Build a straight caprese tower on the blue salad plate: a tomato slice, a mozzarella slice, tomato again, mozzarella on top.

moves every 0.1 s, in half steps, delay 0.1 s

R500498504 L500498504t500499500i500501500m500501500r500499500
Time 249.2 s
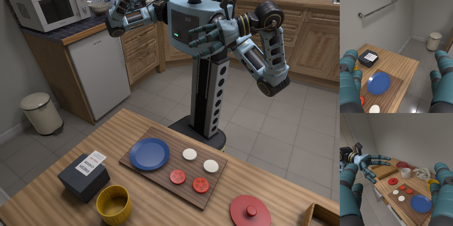C541 R478540449534507406407513467112t519434631i519566631m481566631r481434631e420591537 L515564405406533503506509599112t519566631i519434631m481434631r481566631e598613421

L500514498t500488500i500512500m500512500r500488500
L501538492
L502570478t500489500i500511500m500511500r500489500
L505594463t500489500i500511500m500511500r500489500
L505608449t500489500i500511500m500511500r500489500
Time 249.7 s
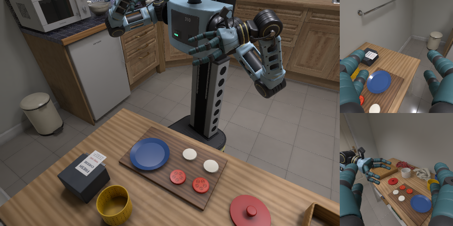C541 R478540449534507406407513467112t519434631i519566631m481566631r481434631e420591537 L515572402406533503506509599092t519554631i519446631m481446631r481554631e597618425

L506614437t500489500i500511500m500511500r500489500
L506608429502490496500t500491500i500511500m500511500r500489500
L503598423507478489500t500496500i500506500m500506500r500494500
R500500504 L503582425511464485500t500487499i500520498m500520498r500480498
L504568429512458483500t500496500i500505500m500505500r500495500
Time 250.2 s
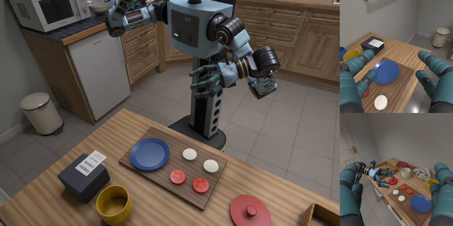C541 R478540449534507406407513467112t519434631i519566631m481566631r481434631e420591537 L516594388406535498500506600065t519540631i519459631m481459631r481541631e595628436

L504556431512456481500t500487498i500520497m500520497r500480497
L502546434512454481500t500505500i500493500m500493500r500507500
L500542436514454481500
L500538438514454483500
L503534440512454483500i500494500m500494500r500506500
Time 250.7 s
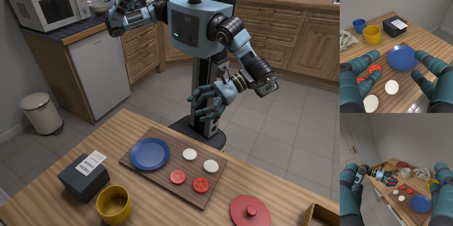C541 R478541449534507406407513467112t519434631i519566631m481566631r481434631e420591537 L517607373416549474470498595056t519537631i519465631m481465631r481535631e598627437

L503534440512454483500e512472473
L503532440512454483500
L503534440512454483500
L502534438512454483500
L502536438512456483500
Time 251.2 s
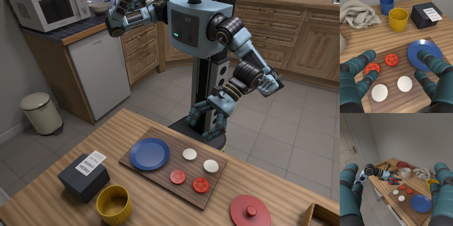C541 R478541449534507406407513467112t519434631i519566631m481566631r481434631e420591537 L517614360433560458444495582061t519539631i519461631m481461631r481539631e599621431

L500540438513456485500
L501544440513456485500
L503552440513454485500
L503560442512454483500
L505564445512458483500e474464454
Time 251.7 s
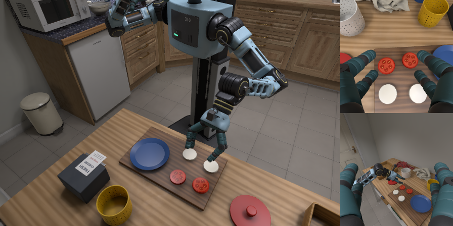C541 R478541449534507406407513467112t519434631i519566631m481566631r481434631e420591537 L518626345458573446419496558061t519539631i519461631m481461631r481539631e597614421

L504564455511462485500e470476463
L505550469505472489500e476486474
L503528484
hold
L500498502500498500500
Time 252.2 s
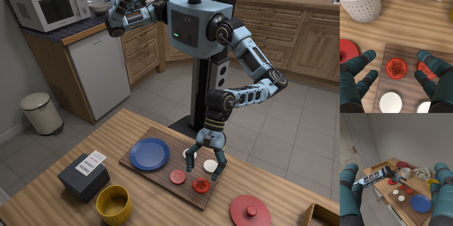C541 R478541449534507406407513467112t519434631i519566631m481566631r481434631e420591537 L519638337476579444408500539061t519539631i519461631m481461631r481539631e591610415

hold
hold
L498510496512500497500
L495524492523500492500
L495534490533500487500
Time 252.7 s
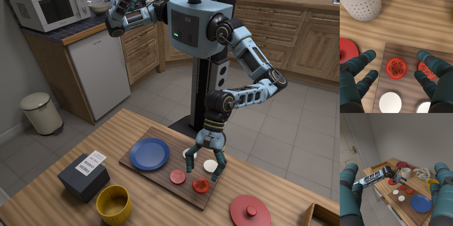C541 R478540449534507406407513467112t519434631i519566631m481566631r481434631e420591537 L519639337477581447408500539061t519539631i519461631m481461631r481539631e591610414

L495536492537500485500
L498532496539500484500
L498530500539500482500
L498530504539500482500
L498530504539500482500
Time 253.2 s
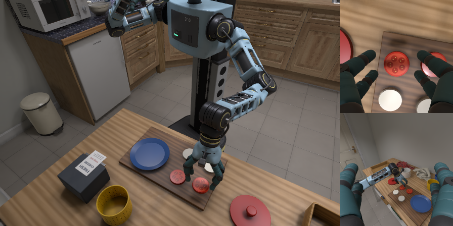C541 R478541449534507406407513467112t519434631i519566631m481566631r481434631e420591537 L519647336488595471408500539061t519539631i519461631m481461631r481539631e578609408

L501532506539500484500
L501532506537500485500
L501534508529502487500
L501536506519502490500
L501532506512500495500
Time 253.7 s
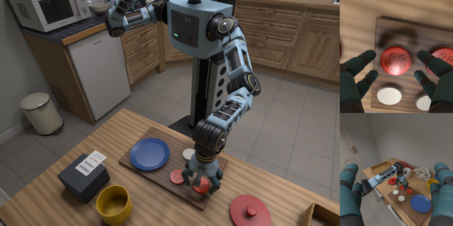C541 R478541449534507406407513467112t519434631i519566631m481566631r481434631e420591537 L519655337498600497408499539061t519539631i519461631m481461631r481539631e562606403

L500524504504500498500
L500512504
hold
hold
Lm500500501
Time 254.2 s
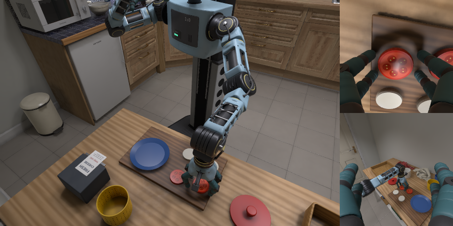C541 R478540449534507406407513467112t519434631i519566631m481566631r481434631e420591537 L519658337500600500408500539061t519539631i519461631m481461631r481539631e558606403

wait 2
L502502502500502500500t500495500i500505500m500505500r500495500
L502498502500506500500
Li500505500r500495500
Lt500495500i500505500m500505500r500495500
L500498502t500495500i500505500m500505500r500495500
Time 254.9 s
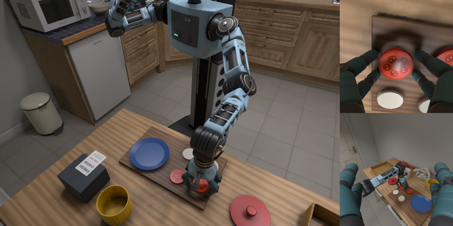C541 R478541449534507406407513467112t519434631i519566631m481566631r481434631e420591537 L519658337500600500409500541053t519535631i519465631m481465631r481534631e558606403

Lt500495500i500505500m500505500
L500496502i500505500m500505500r500495500
L500494504t500497499i500506499m500506499r500494499
L500482504t500497499
L497470506i500505499m500506499r500494499
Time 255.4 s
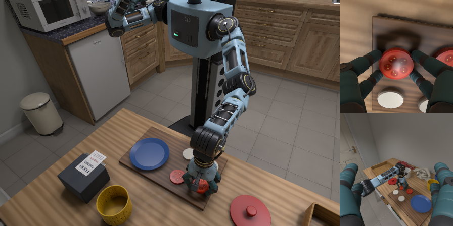C541 R478541449534507406407513467112t519434631i519566631m481566631r481434631e420591537 L519657337500600500409500542043t519530631i519471631m481470631r481530631e558606403

L480458518500502500500t500497500
L459454536500506500500
L431462557500510500500
L410472572500514500500
L397484582500516500500i500503500m500504500r500496500
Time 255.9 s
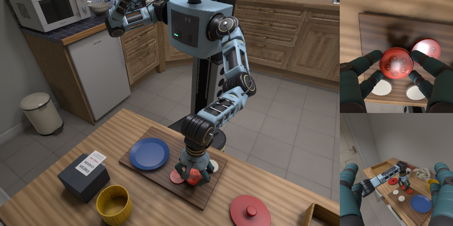C541 R478540449534507406407513467112t519434631i519566631m481566631r481434631e420591537 L511650343500600500411500545041t519529631i519471630m481471631r481529631e558606403

L391492586500518500500t500499500i500502500m500503500r500497500e455516512
L390498588502518500500r500498500e447514515
L392502588502518500500i500502500m500502500e441512515
L395504584502516502500t500499500i500501500r500498500e437510518
L404506575500514502500
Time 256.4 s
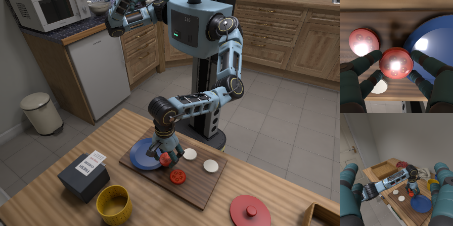C541 R478541449534507406407513467112t519434631i519566631m481566631r481434631e420591537 L488649360501600500417501556042t519529631i519471631m481470631r481529631e549610406

L419508564500510502500
L438506550500508500500m500502500r500498500
L463504532t500499500
Li500501500
hold
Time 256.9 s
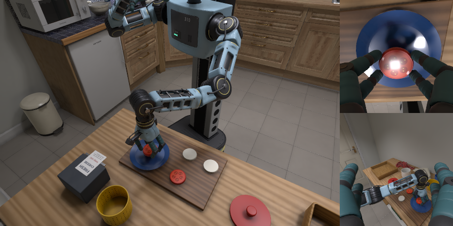C541 R478541449534507406407513467112t519434631i519566631m481566631r481434631e420591537 L474651371501600500421501561042t519529631i519470631m481470631r481530631e538611409

L500498502500500502500
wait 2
L502498502
hold
L504496504
hold
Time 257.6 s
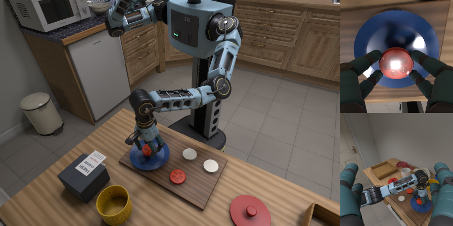C541 R478540449534507406407513467112t519434631i519566631m481566631r481434631e420591537 L473651371500600500421500561043t519529631i519470631m481470631r481530631e538611409

hold
hold
hold
L500514502
L498526502498502500500
L498532502
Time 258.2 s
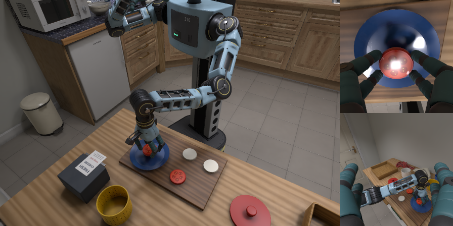C541 R478540449534507406407513467112t519434631i519566631m481566631r481434631e420591537 L474652371500600500421500561043t519529631i519470631m481470631r481530631e539611409

L498526502
L500514502
hold
hold
hold
L500500502
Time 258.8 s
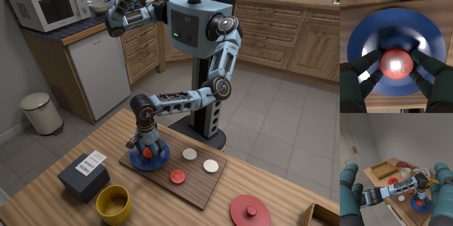C541 R478540449534507406407513467112t519434631i519566631m481566631r481434631e420591537 L473656371500600500421500562043t519529631i519470631m481470631r481530631e539613410

hold
Lt500501500i500501500m500501500r500499500
L500502502t500504500i500497500m500498500r500503500
L500496502t500507500i500494500m500494500r500507500
L500484502t500507500i500493500m500493500r500508500
L510468503500498500500i500494500
L528452501t500503500
L556450501500494500500
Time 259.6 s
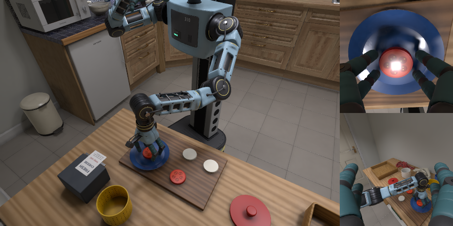C541 R478541449534507406407513467112t519434631i519566631m481566631r481434631e420591537 L473654371500600500421500562056t519536631i519464631m481464631r481536632e539613410

L584456496500492500500e574498479
L606468496502490500500e604484470
L616478495502490498500e624466469
L620490497502490498500e628460476
L616498497502490498500e620462489
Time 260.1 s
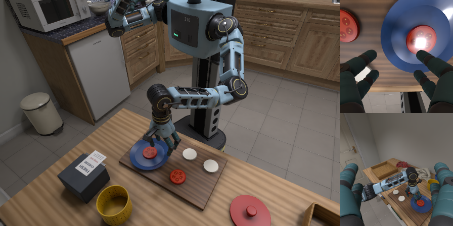C541 R478540449535507406407513466112t519434631i519566631m481566631r481434631e420591537 L490646370499600499418500557059t519538631i519463631m481463631r481538632e556611406

L606506498502492500500e604472501
L588512500502494500500
L562512500502496500500
L534506503
L514502503
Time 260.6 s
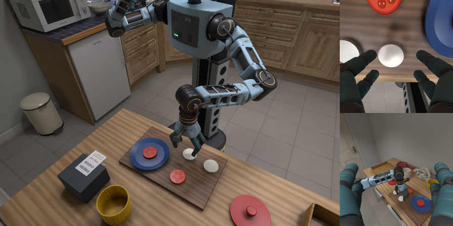C541 R478540449535507406407513467112t519434631i519566631m481566631r481434631e420591537 L510647370499600500415500553059t519538631i519463631m481463631r481538632e577605405

hold
hold
hold
L502516500
L500532498
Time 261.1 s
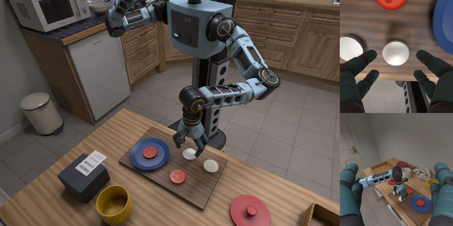C541 R478541449534507406407513467112t519434631i519566631m481566631r481434631e420591537 L512648370500600500415500552059t519538631i519463631m481463631r481538632e579604405

L500544500500500498500
L500544500
L502536502
L502526502
L500516504
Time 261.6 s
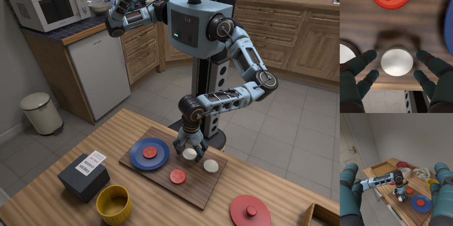C541 R478541449534507406407513467112t519434631i519566631m481566631r481434631e420591537 L512656369501600500415500552059t519538631i519463631m481463631r481538632e578607406

hold
hold
hold
L500500502498502500500t500495500i500505500m500505500r500495500
L500500502498506500500
Lt500495500
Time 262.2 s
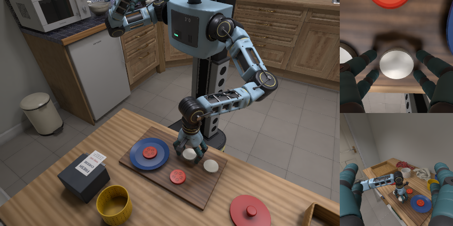C541 R478540449534507406407513467112t519434631i519566631m481566631r481434631e420591537 L512658369500600500415500553058t519537631i519463631m481463631r481537631e578607407

L502502502t500495500i500505500m500505500r500495500
Lt500495500i500505500m500505500r500495500
Lm500505500
L502500502r500495500
L500498502r500495500
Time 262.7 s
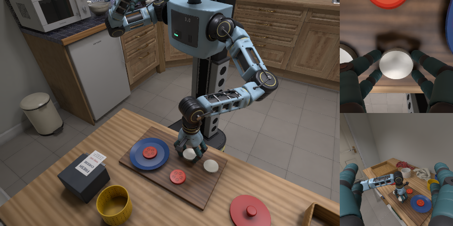C541 R478540449534507406407513467112t519434631i519566631m481566631r481434631e420591537 L512658369500600500416500555044t519530631i519470631m481468632r481534631e579607407

L500488502t500497499i500504499m500504499r500496499
L498474502t500496499i500506499m500506499r500495499
L486456503500502500500t500496499i500506499r500496499
L466444505500504500500i500506499
L434448508500508500500t500496500
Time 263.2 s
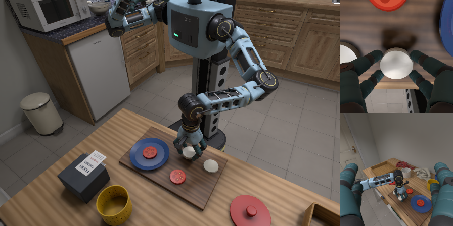C541 R478541449534507406407513467112t519434631i519566631m481566631r481434631e420591537 L512655369500600500416501555040t519528631i519472631m481471631r481530631e578606406

L406458509500510500500
L384474511500512500500m500504499
L375486511498514500500
L379496513498514500500
L391502512498512502500t500497500i500503500m500502500r500499500
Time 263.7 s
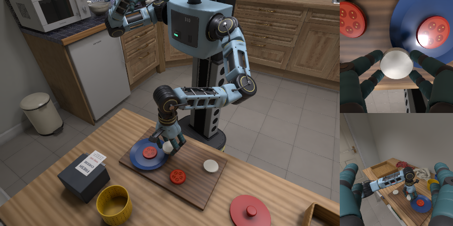C541 R478541449534507406407513467112t519434631i519566631m481566631r481434631e420591537 L490647370501600500421500561039t519528631i519472631m481472631r481529631e559608404

L411506510498510502500t500498500
L430506506m500501500
L458504504i500503500
Lr500499500
L496500502
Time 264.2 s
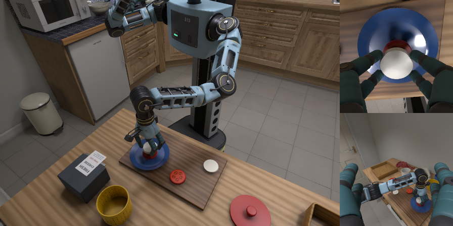C541 R478540449534507406407513467112t519434631i519566631m481566631r481434631e420591537 L474648372501600500425500566040t519528631i519472631m481471631r481530631e541607406

Li500502500r500500501
Lm500501500r500500501
Lr500499500
L500506502r500500499
L500518504500502500500
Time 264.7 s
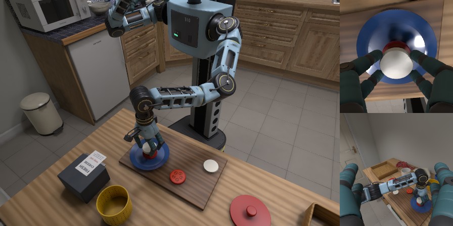C541 R478540449534507406407513467112t519434631i519566631m481566631r481434631e420591537 L474648372500600500425500566041t519528631i519471632m481471631r481530632e541607406

L500526504
L500526504
L500518502
L500510502
hold
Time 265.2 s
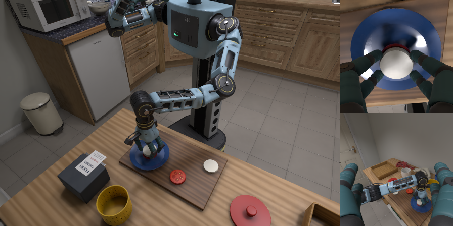C541 R478541449534507406407513467112t519434631i519566631m481566631r481434631e420591537 L473653372500600500425500566041t519528631i519471632m481471631r481530631e541609407

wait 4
L502500502t500499500i500501500m500501500
L502498502t500504500i500497500m500497500r500503501
L502486502t500509500i500492500m500492500r500507501
L506470497t500509499i500491499m500491499r500508500
L522456480500496500500t500507500m500493500r500506500
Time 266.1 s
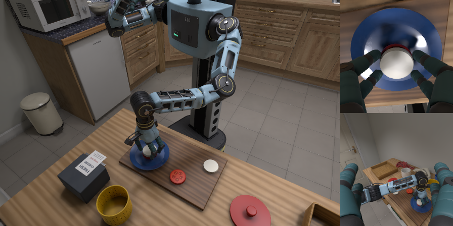C541 R478541449534507406407513467112t519434631i519566631m481566631r481434631e420591537 L473653372500600500425500566050t519533632i519467632m481467631r481534631e541609407

L544452458500492500500e522472482
L570462435500486500500i500498500
L587476418502484500500m500499500
L596492409502482500500
L594504409500482500500
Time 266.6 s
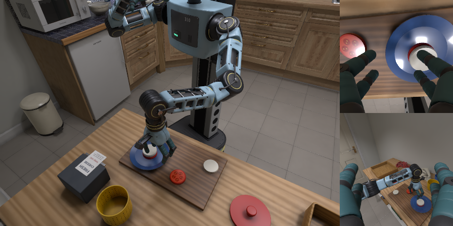C541 R478540449535507406407513467112t519434631i519566631m481566631r481434631e420591537 L485645360500600500420500560061t519539632i519462631m481462631r481538631e546604403

L581514422498484500500
L567518438498488500500
L541514464
L520506482
hold
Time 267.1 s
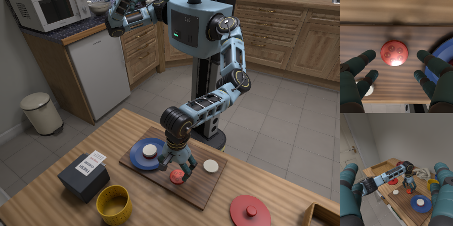C541 R478541449534507406407513467112t519434631i519566631m481566631r481434631e420591537 L500648346499600501415499553061t519539632i519461631m481462631r481538631e552602402

L502498502
hold
hold
L500516504
L498532504
L499544506
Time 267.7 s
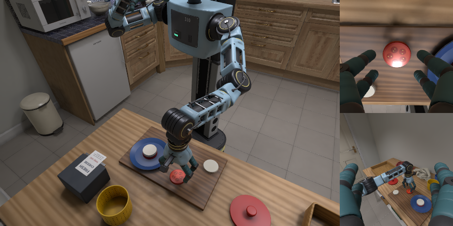C541 R478540449534507406407513467112t519434631i519566631m481566631r481434631e420591537 L500650345500600500415499553061t519539632i519461631m481462631r481538631e552602402

L500542504498500498500
L500534504
L500526504
L500514504
hold
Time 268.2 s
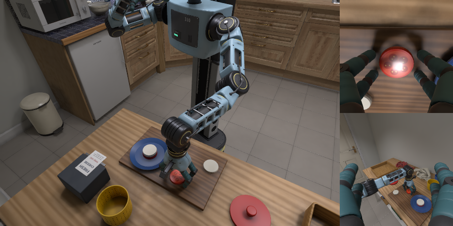C541 R478541449534507406407513467112t519434631i519566631m481566631r481434631e420591537 L500657346501600500415501553061t519539632i519461631m481462631r481538631e551604403

hold
hold
L500500502500504500500t500495500i500505500m500505500r500495500
L500498502500506500500
Li500505500
Lt500495500i500505500m500505500r500495500
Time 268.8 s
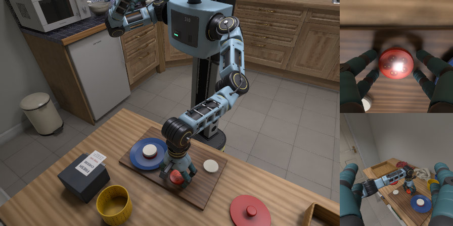C541 R478541449534507406407513467112t519434631i519566631m481566631r481434631e420591537 L500658346500600500416500554056t519536631i519464631m481464631r481536631e551605403

Lt500495500i500505500m500505500r500495500
Lt500498500i500502500m500502500r500497500
Lt500496499i500506499m500506499r500494499
L502494504t500496499i500506499m500506499r500494499
L502484504
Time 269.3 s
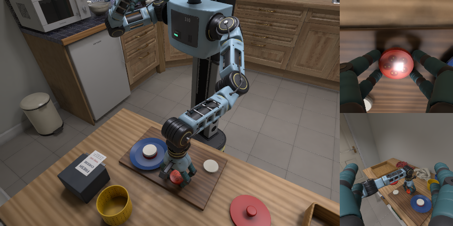C541 R478541449534507406407513467112t519434631i519566631m481566631r481434631e420591537 L500658346500600500417500555046t519532631i519469631m481469631r481530631e551605403

L500470504t500496499i500505499m500505499r500494499
L491452511500502500500i500505499m500505499
L480438522500504500500
L460436544500508500500t500498500
L440444564500510500500i500503500m500503500r500497500e482492500
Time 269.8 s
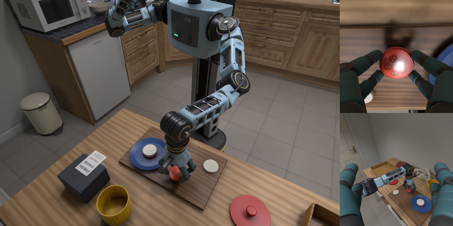C541 R478540449535507406407513467112t519434631i519566631m481566631r481434631e420591537 L499653346500600500417500556041t519529630i519471631m481471631r481528631e551603402

L423460581502512500500
L416476590502514500500t500499500m500502500
L416492588502514500500i500502500r500498500
L423500581500512500500m500502500
L436506568500508500500
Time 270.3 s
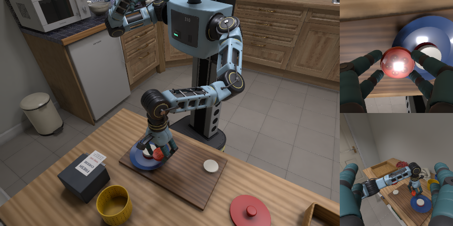C541 R478541449534507406407513467112t519434631i519566631m481566631r481434631e420591537 L483644362500600500422500563042t519529631i519471631m481471631r481529631e546604403

L453506553500506500500i500502500m500501500
L471506533i500501500r500498500
L488502517
L497500506502500502500r500499500
hold
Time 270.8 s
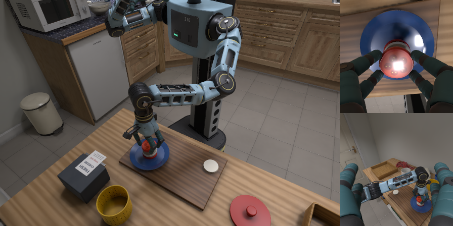C541 R478540449534507406407513467112t519434631i519566631m481566631r481434631e420591537 L474645372501600500425501566042t519529631i519470631m481470631r481529631e540606406

Lt500500501
hold
L502506504
L502518504498502500500t500499500
L502526504
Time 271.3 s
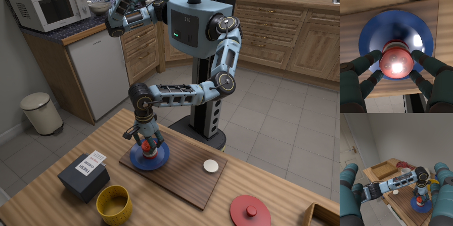C541 R478540449534507406407513467112t519434631i519566631m481566631r481434631e420591537 L473645372500600501425499566043t519530632i519470631m481470631r481529632e540606406

L502526504
L500518502
hold
hold
L502500502
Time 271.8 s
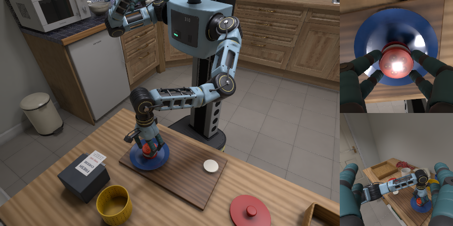C541 R478540449534507406407513467112t519434631i519566631m481566631r481434631e420591537 L473650372500600500426500567043t519530632i519470631m481470631r481529632e541608406

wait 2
Lm500501500
Lt500503500i500498500m500497500r500502500
L502486504t500506500i500494500m500494500r500506500
L506472501500498500500t500507500i500493500m500493500r500507500
L530460495500494500500
L561460486500490500500
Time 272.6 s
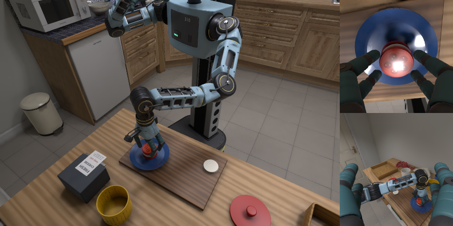C541 R478541449534507406407513467112t519434631i519566631m481566631r481434631e420591537 L474649372500600500425500567052t519534632i519466631m481466631r481533632e541607406

L594468475500484500500e581494483
L618480469500480500500
L629492466500474500500
L633498466500472500500
L631504466500472498500
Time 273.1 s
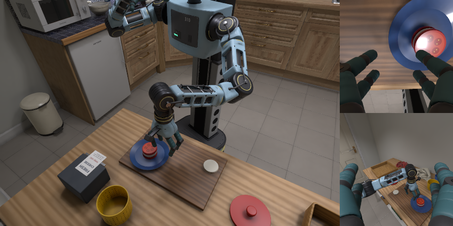C541 R478540449535507406407513466112t519434631i519566631m481566631r481434631e420591537 L492643367499600499418500558057t519537632i519463631m481463631r481536632e558606403

L631508466502472498500
L629514466502474498500
L624516469500476500500
L606518472500480500500e579458513
L585516480500486498500e559460511
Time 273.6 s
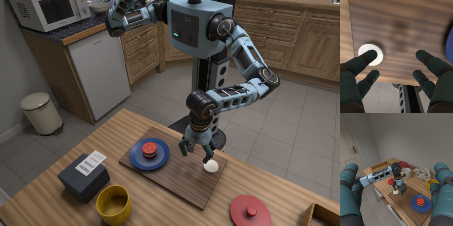C541 R478540449535507406407513466112t519434631i519566631m481566631r481434631e420591537 L520645359499600500408499540057t519537632i519463631m481463631r481537632e580602405

L553510487500492498500e535474507
hold
hold
hold
hold
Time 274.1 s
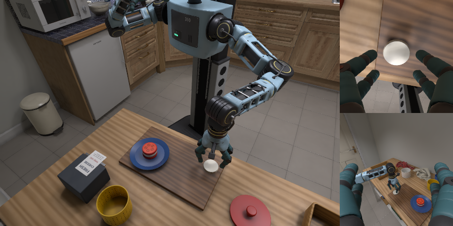C541 R478541449534507406407513467112t519434631i519566631m481566631r481434631e420591537 L531648356500600500406500534057t519537632i519463631m481463631r481537632e588597407

hold
hold
L500498504
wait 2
L498516502
L498532500
L498544500
L498546500
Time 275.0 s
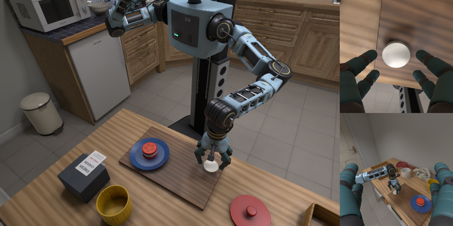C541 R478540449534507406407513467112t519434631i519566631m481566631r481434631e420591537 L530651356500600500406500534057t519537632i519463631m481463631r481537632e588598407

L500538502
L500526504
L500514504
hold
hold
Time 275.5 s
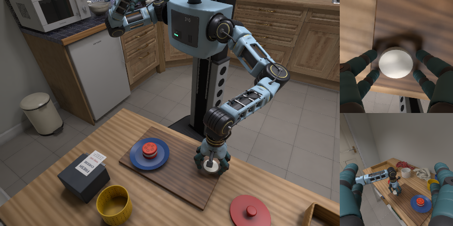C541 R478540449534507406407513467112t519434631i519566631m481566631r481434631e420591537 L530658356500600500406500534057t519537632i519463631m481463631r481536632e587601407

L500500502
hold
Lt499500499r500501499
L500500502500502500500t500495500i500505500m500505500r500495500
L500500500500504500500
L502500500500506500500t500495500r500495500
L500500500t500495500i500505500m500505500r500495500
Lt500495500i500505500m500505500r500495500
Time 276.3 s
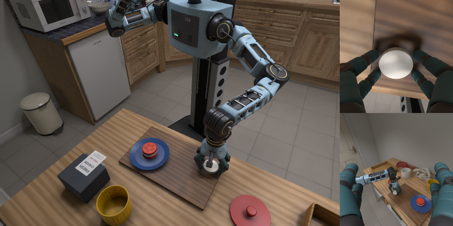C541 R478540449534507406407513467112t519434631i519566631m481566631r481434631e420591537 L530658356500600500407500536050t519533631i519467631m481467631r481533631e587601407

Lt500496499i500506499m500506499r500494499
L500500502t500496499i500507499m500506499r500494499
L500498502t500496499m500506499r500494499
L500490502
L500478504
L494460505i500505499m500505499r500495499
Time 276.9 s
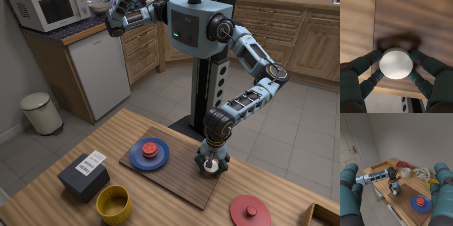C541 R478541449534507406407513467112t519434631i519566631m481566631r481434631e420591537 L530658355500600500407500537041t519528631i519471631m481471631r481528631e587601407

L485442507500502500500
L461434514500506500500
L432434522500510500500
L406446531500512500500
L389458536500514500500
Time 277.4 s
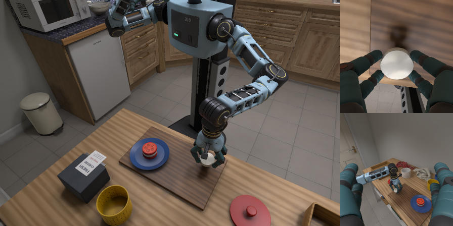C541 R478540449534507406407513467112t519434631i519566631m481566631r481434631e420591537 L525647357500600500408500539041t519528631i519471631m481471631r481528631e583600406

L379472539500516500500
L375480540500518500500
L375488540500518500500
L375494540498516500500
L379500539498514502500
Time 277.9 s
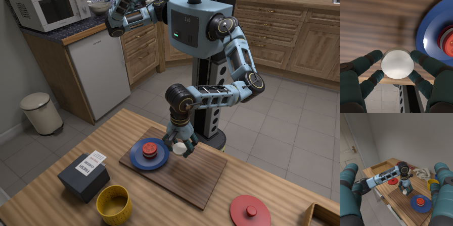C541 R478541449534507406407513467112t519434631i519566631m481566631r481434631e420591537 L500641364501600501413500550041t519528631i519471631m481472631r481528631e563606403

L387502536498512502500
L402504531498510502500
L422504525498508500500
L446504519500506500500
hold
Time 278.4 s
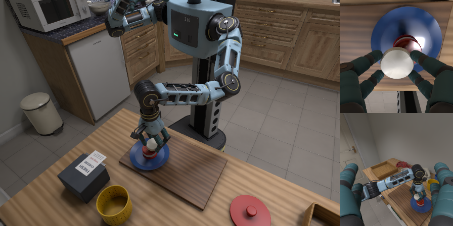C541 R478541449534507406407513467112t519434631i519566631m481566631r481434631e420591537 L477642371501600500418501557040t519528631i519471631m481472631r481528631e543606405

hold
L498498504498500502500
hold
hold
hold
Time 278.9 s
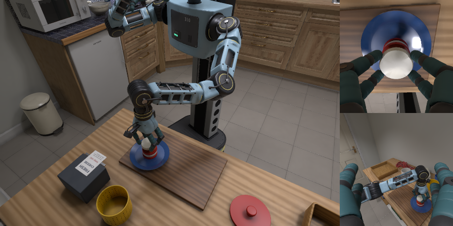C541 R478540449534507406407513467112t519434631i519566631m481566631r481434631e420591537 L473643372500600500419500558040t519528631i519471631m481472631r481528631e540605406

L502512502
L502522502
L502528502
L502522502
L502514502
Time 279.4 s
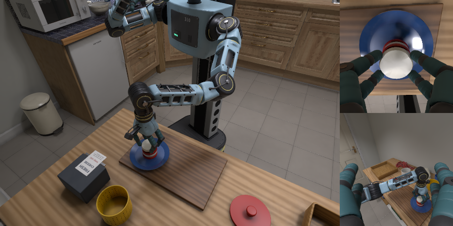C541 R478541449534507406407513467112t519434631i519566631m481566631r481434631e420591537 L473645372500600500419500558040t519528631i519471631m481472631r481528631e540607406

hold
hold
L500498502
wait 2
Lt500498500i500503500m500503500r500497500
Lt500505500i500496500m500496500r500504500
L500486502t500512500i500488500m500488500r500513500
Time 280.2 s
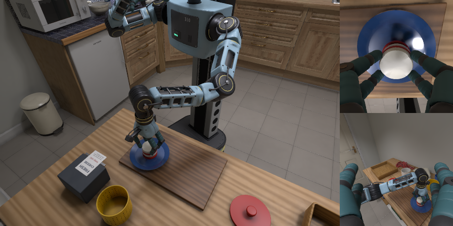C541 R478541449534507406407513467112t519434631i519566631m481566631r481434631e420591537 L473647372500600500419500558041t519528631i519471631m481471631r481528631e540607406

L502470504t500514500i500486500m500486500r500515500
L507446507496502504500t500511500i500488500m500488500e511482489
L513428513493504509500
L520422520483508516500i500497500
L525426528476510522500
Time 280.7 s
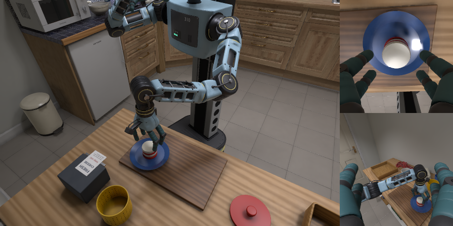C541 R478540449535507406407513467112t519434631i519566631m481566631r481434631e420591537 L474640372498600498419500559069t519543631i519458631m481458631r481542631e542605405

L529436531470512527500
L531444535470514529500
L533448535470516529500
L534452537470516527500
L536452539468514527500
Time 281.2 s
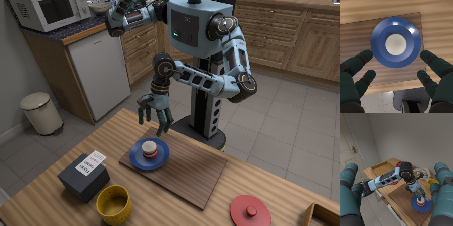C541 R478540449535507406407513466112t519434631i519566631m481566631r481434631e420591537 L480626378476594477426498567070t519543631i519457631m481457631r481543631e559607403

L538454543468514527500
L538456543472512525500
L534460539478512520500e581470509
L523472528487508513500e555472505
hold
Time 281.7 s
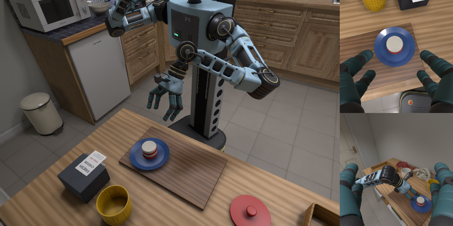C541 R478540449535507406407513466112t519434631i519566631m481566631r481434631e420591537 L487616386458582462432500574070t519543631i519457631m481457631r481543631e578603405

hold
hold
hold
hold
hold
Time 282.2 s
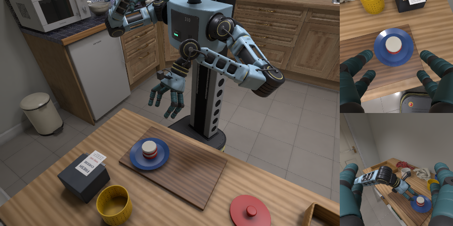C541 R478541449534507406407513467112t519434631i519566631m481566631r481434631e420591537 L487615387456581461433499574070t519543631i519457631m481457631r481543631e582601405

hold
hold
hold
hold
hold
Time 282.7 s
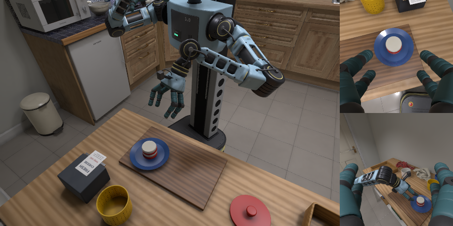C541 R478541449534507406407513467112t519434631i519566631m481566631r481434631e420591537 L487615387456581461433499574070t519543631i519457631m481457631r481543631e582601405

done
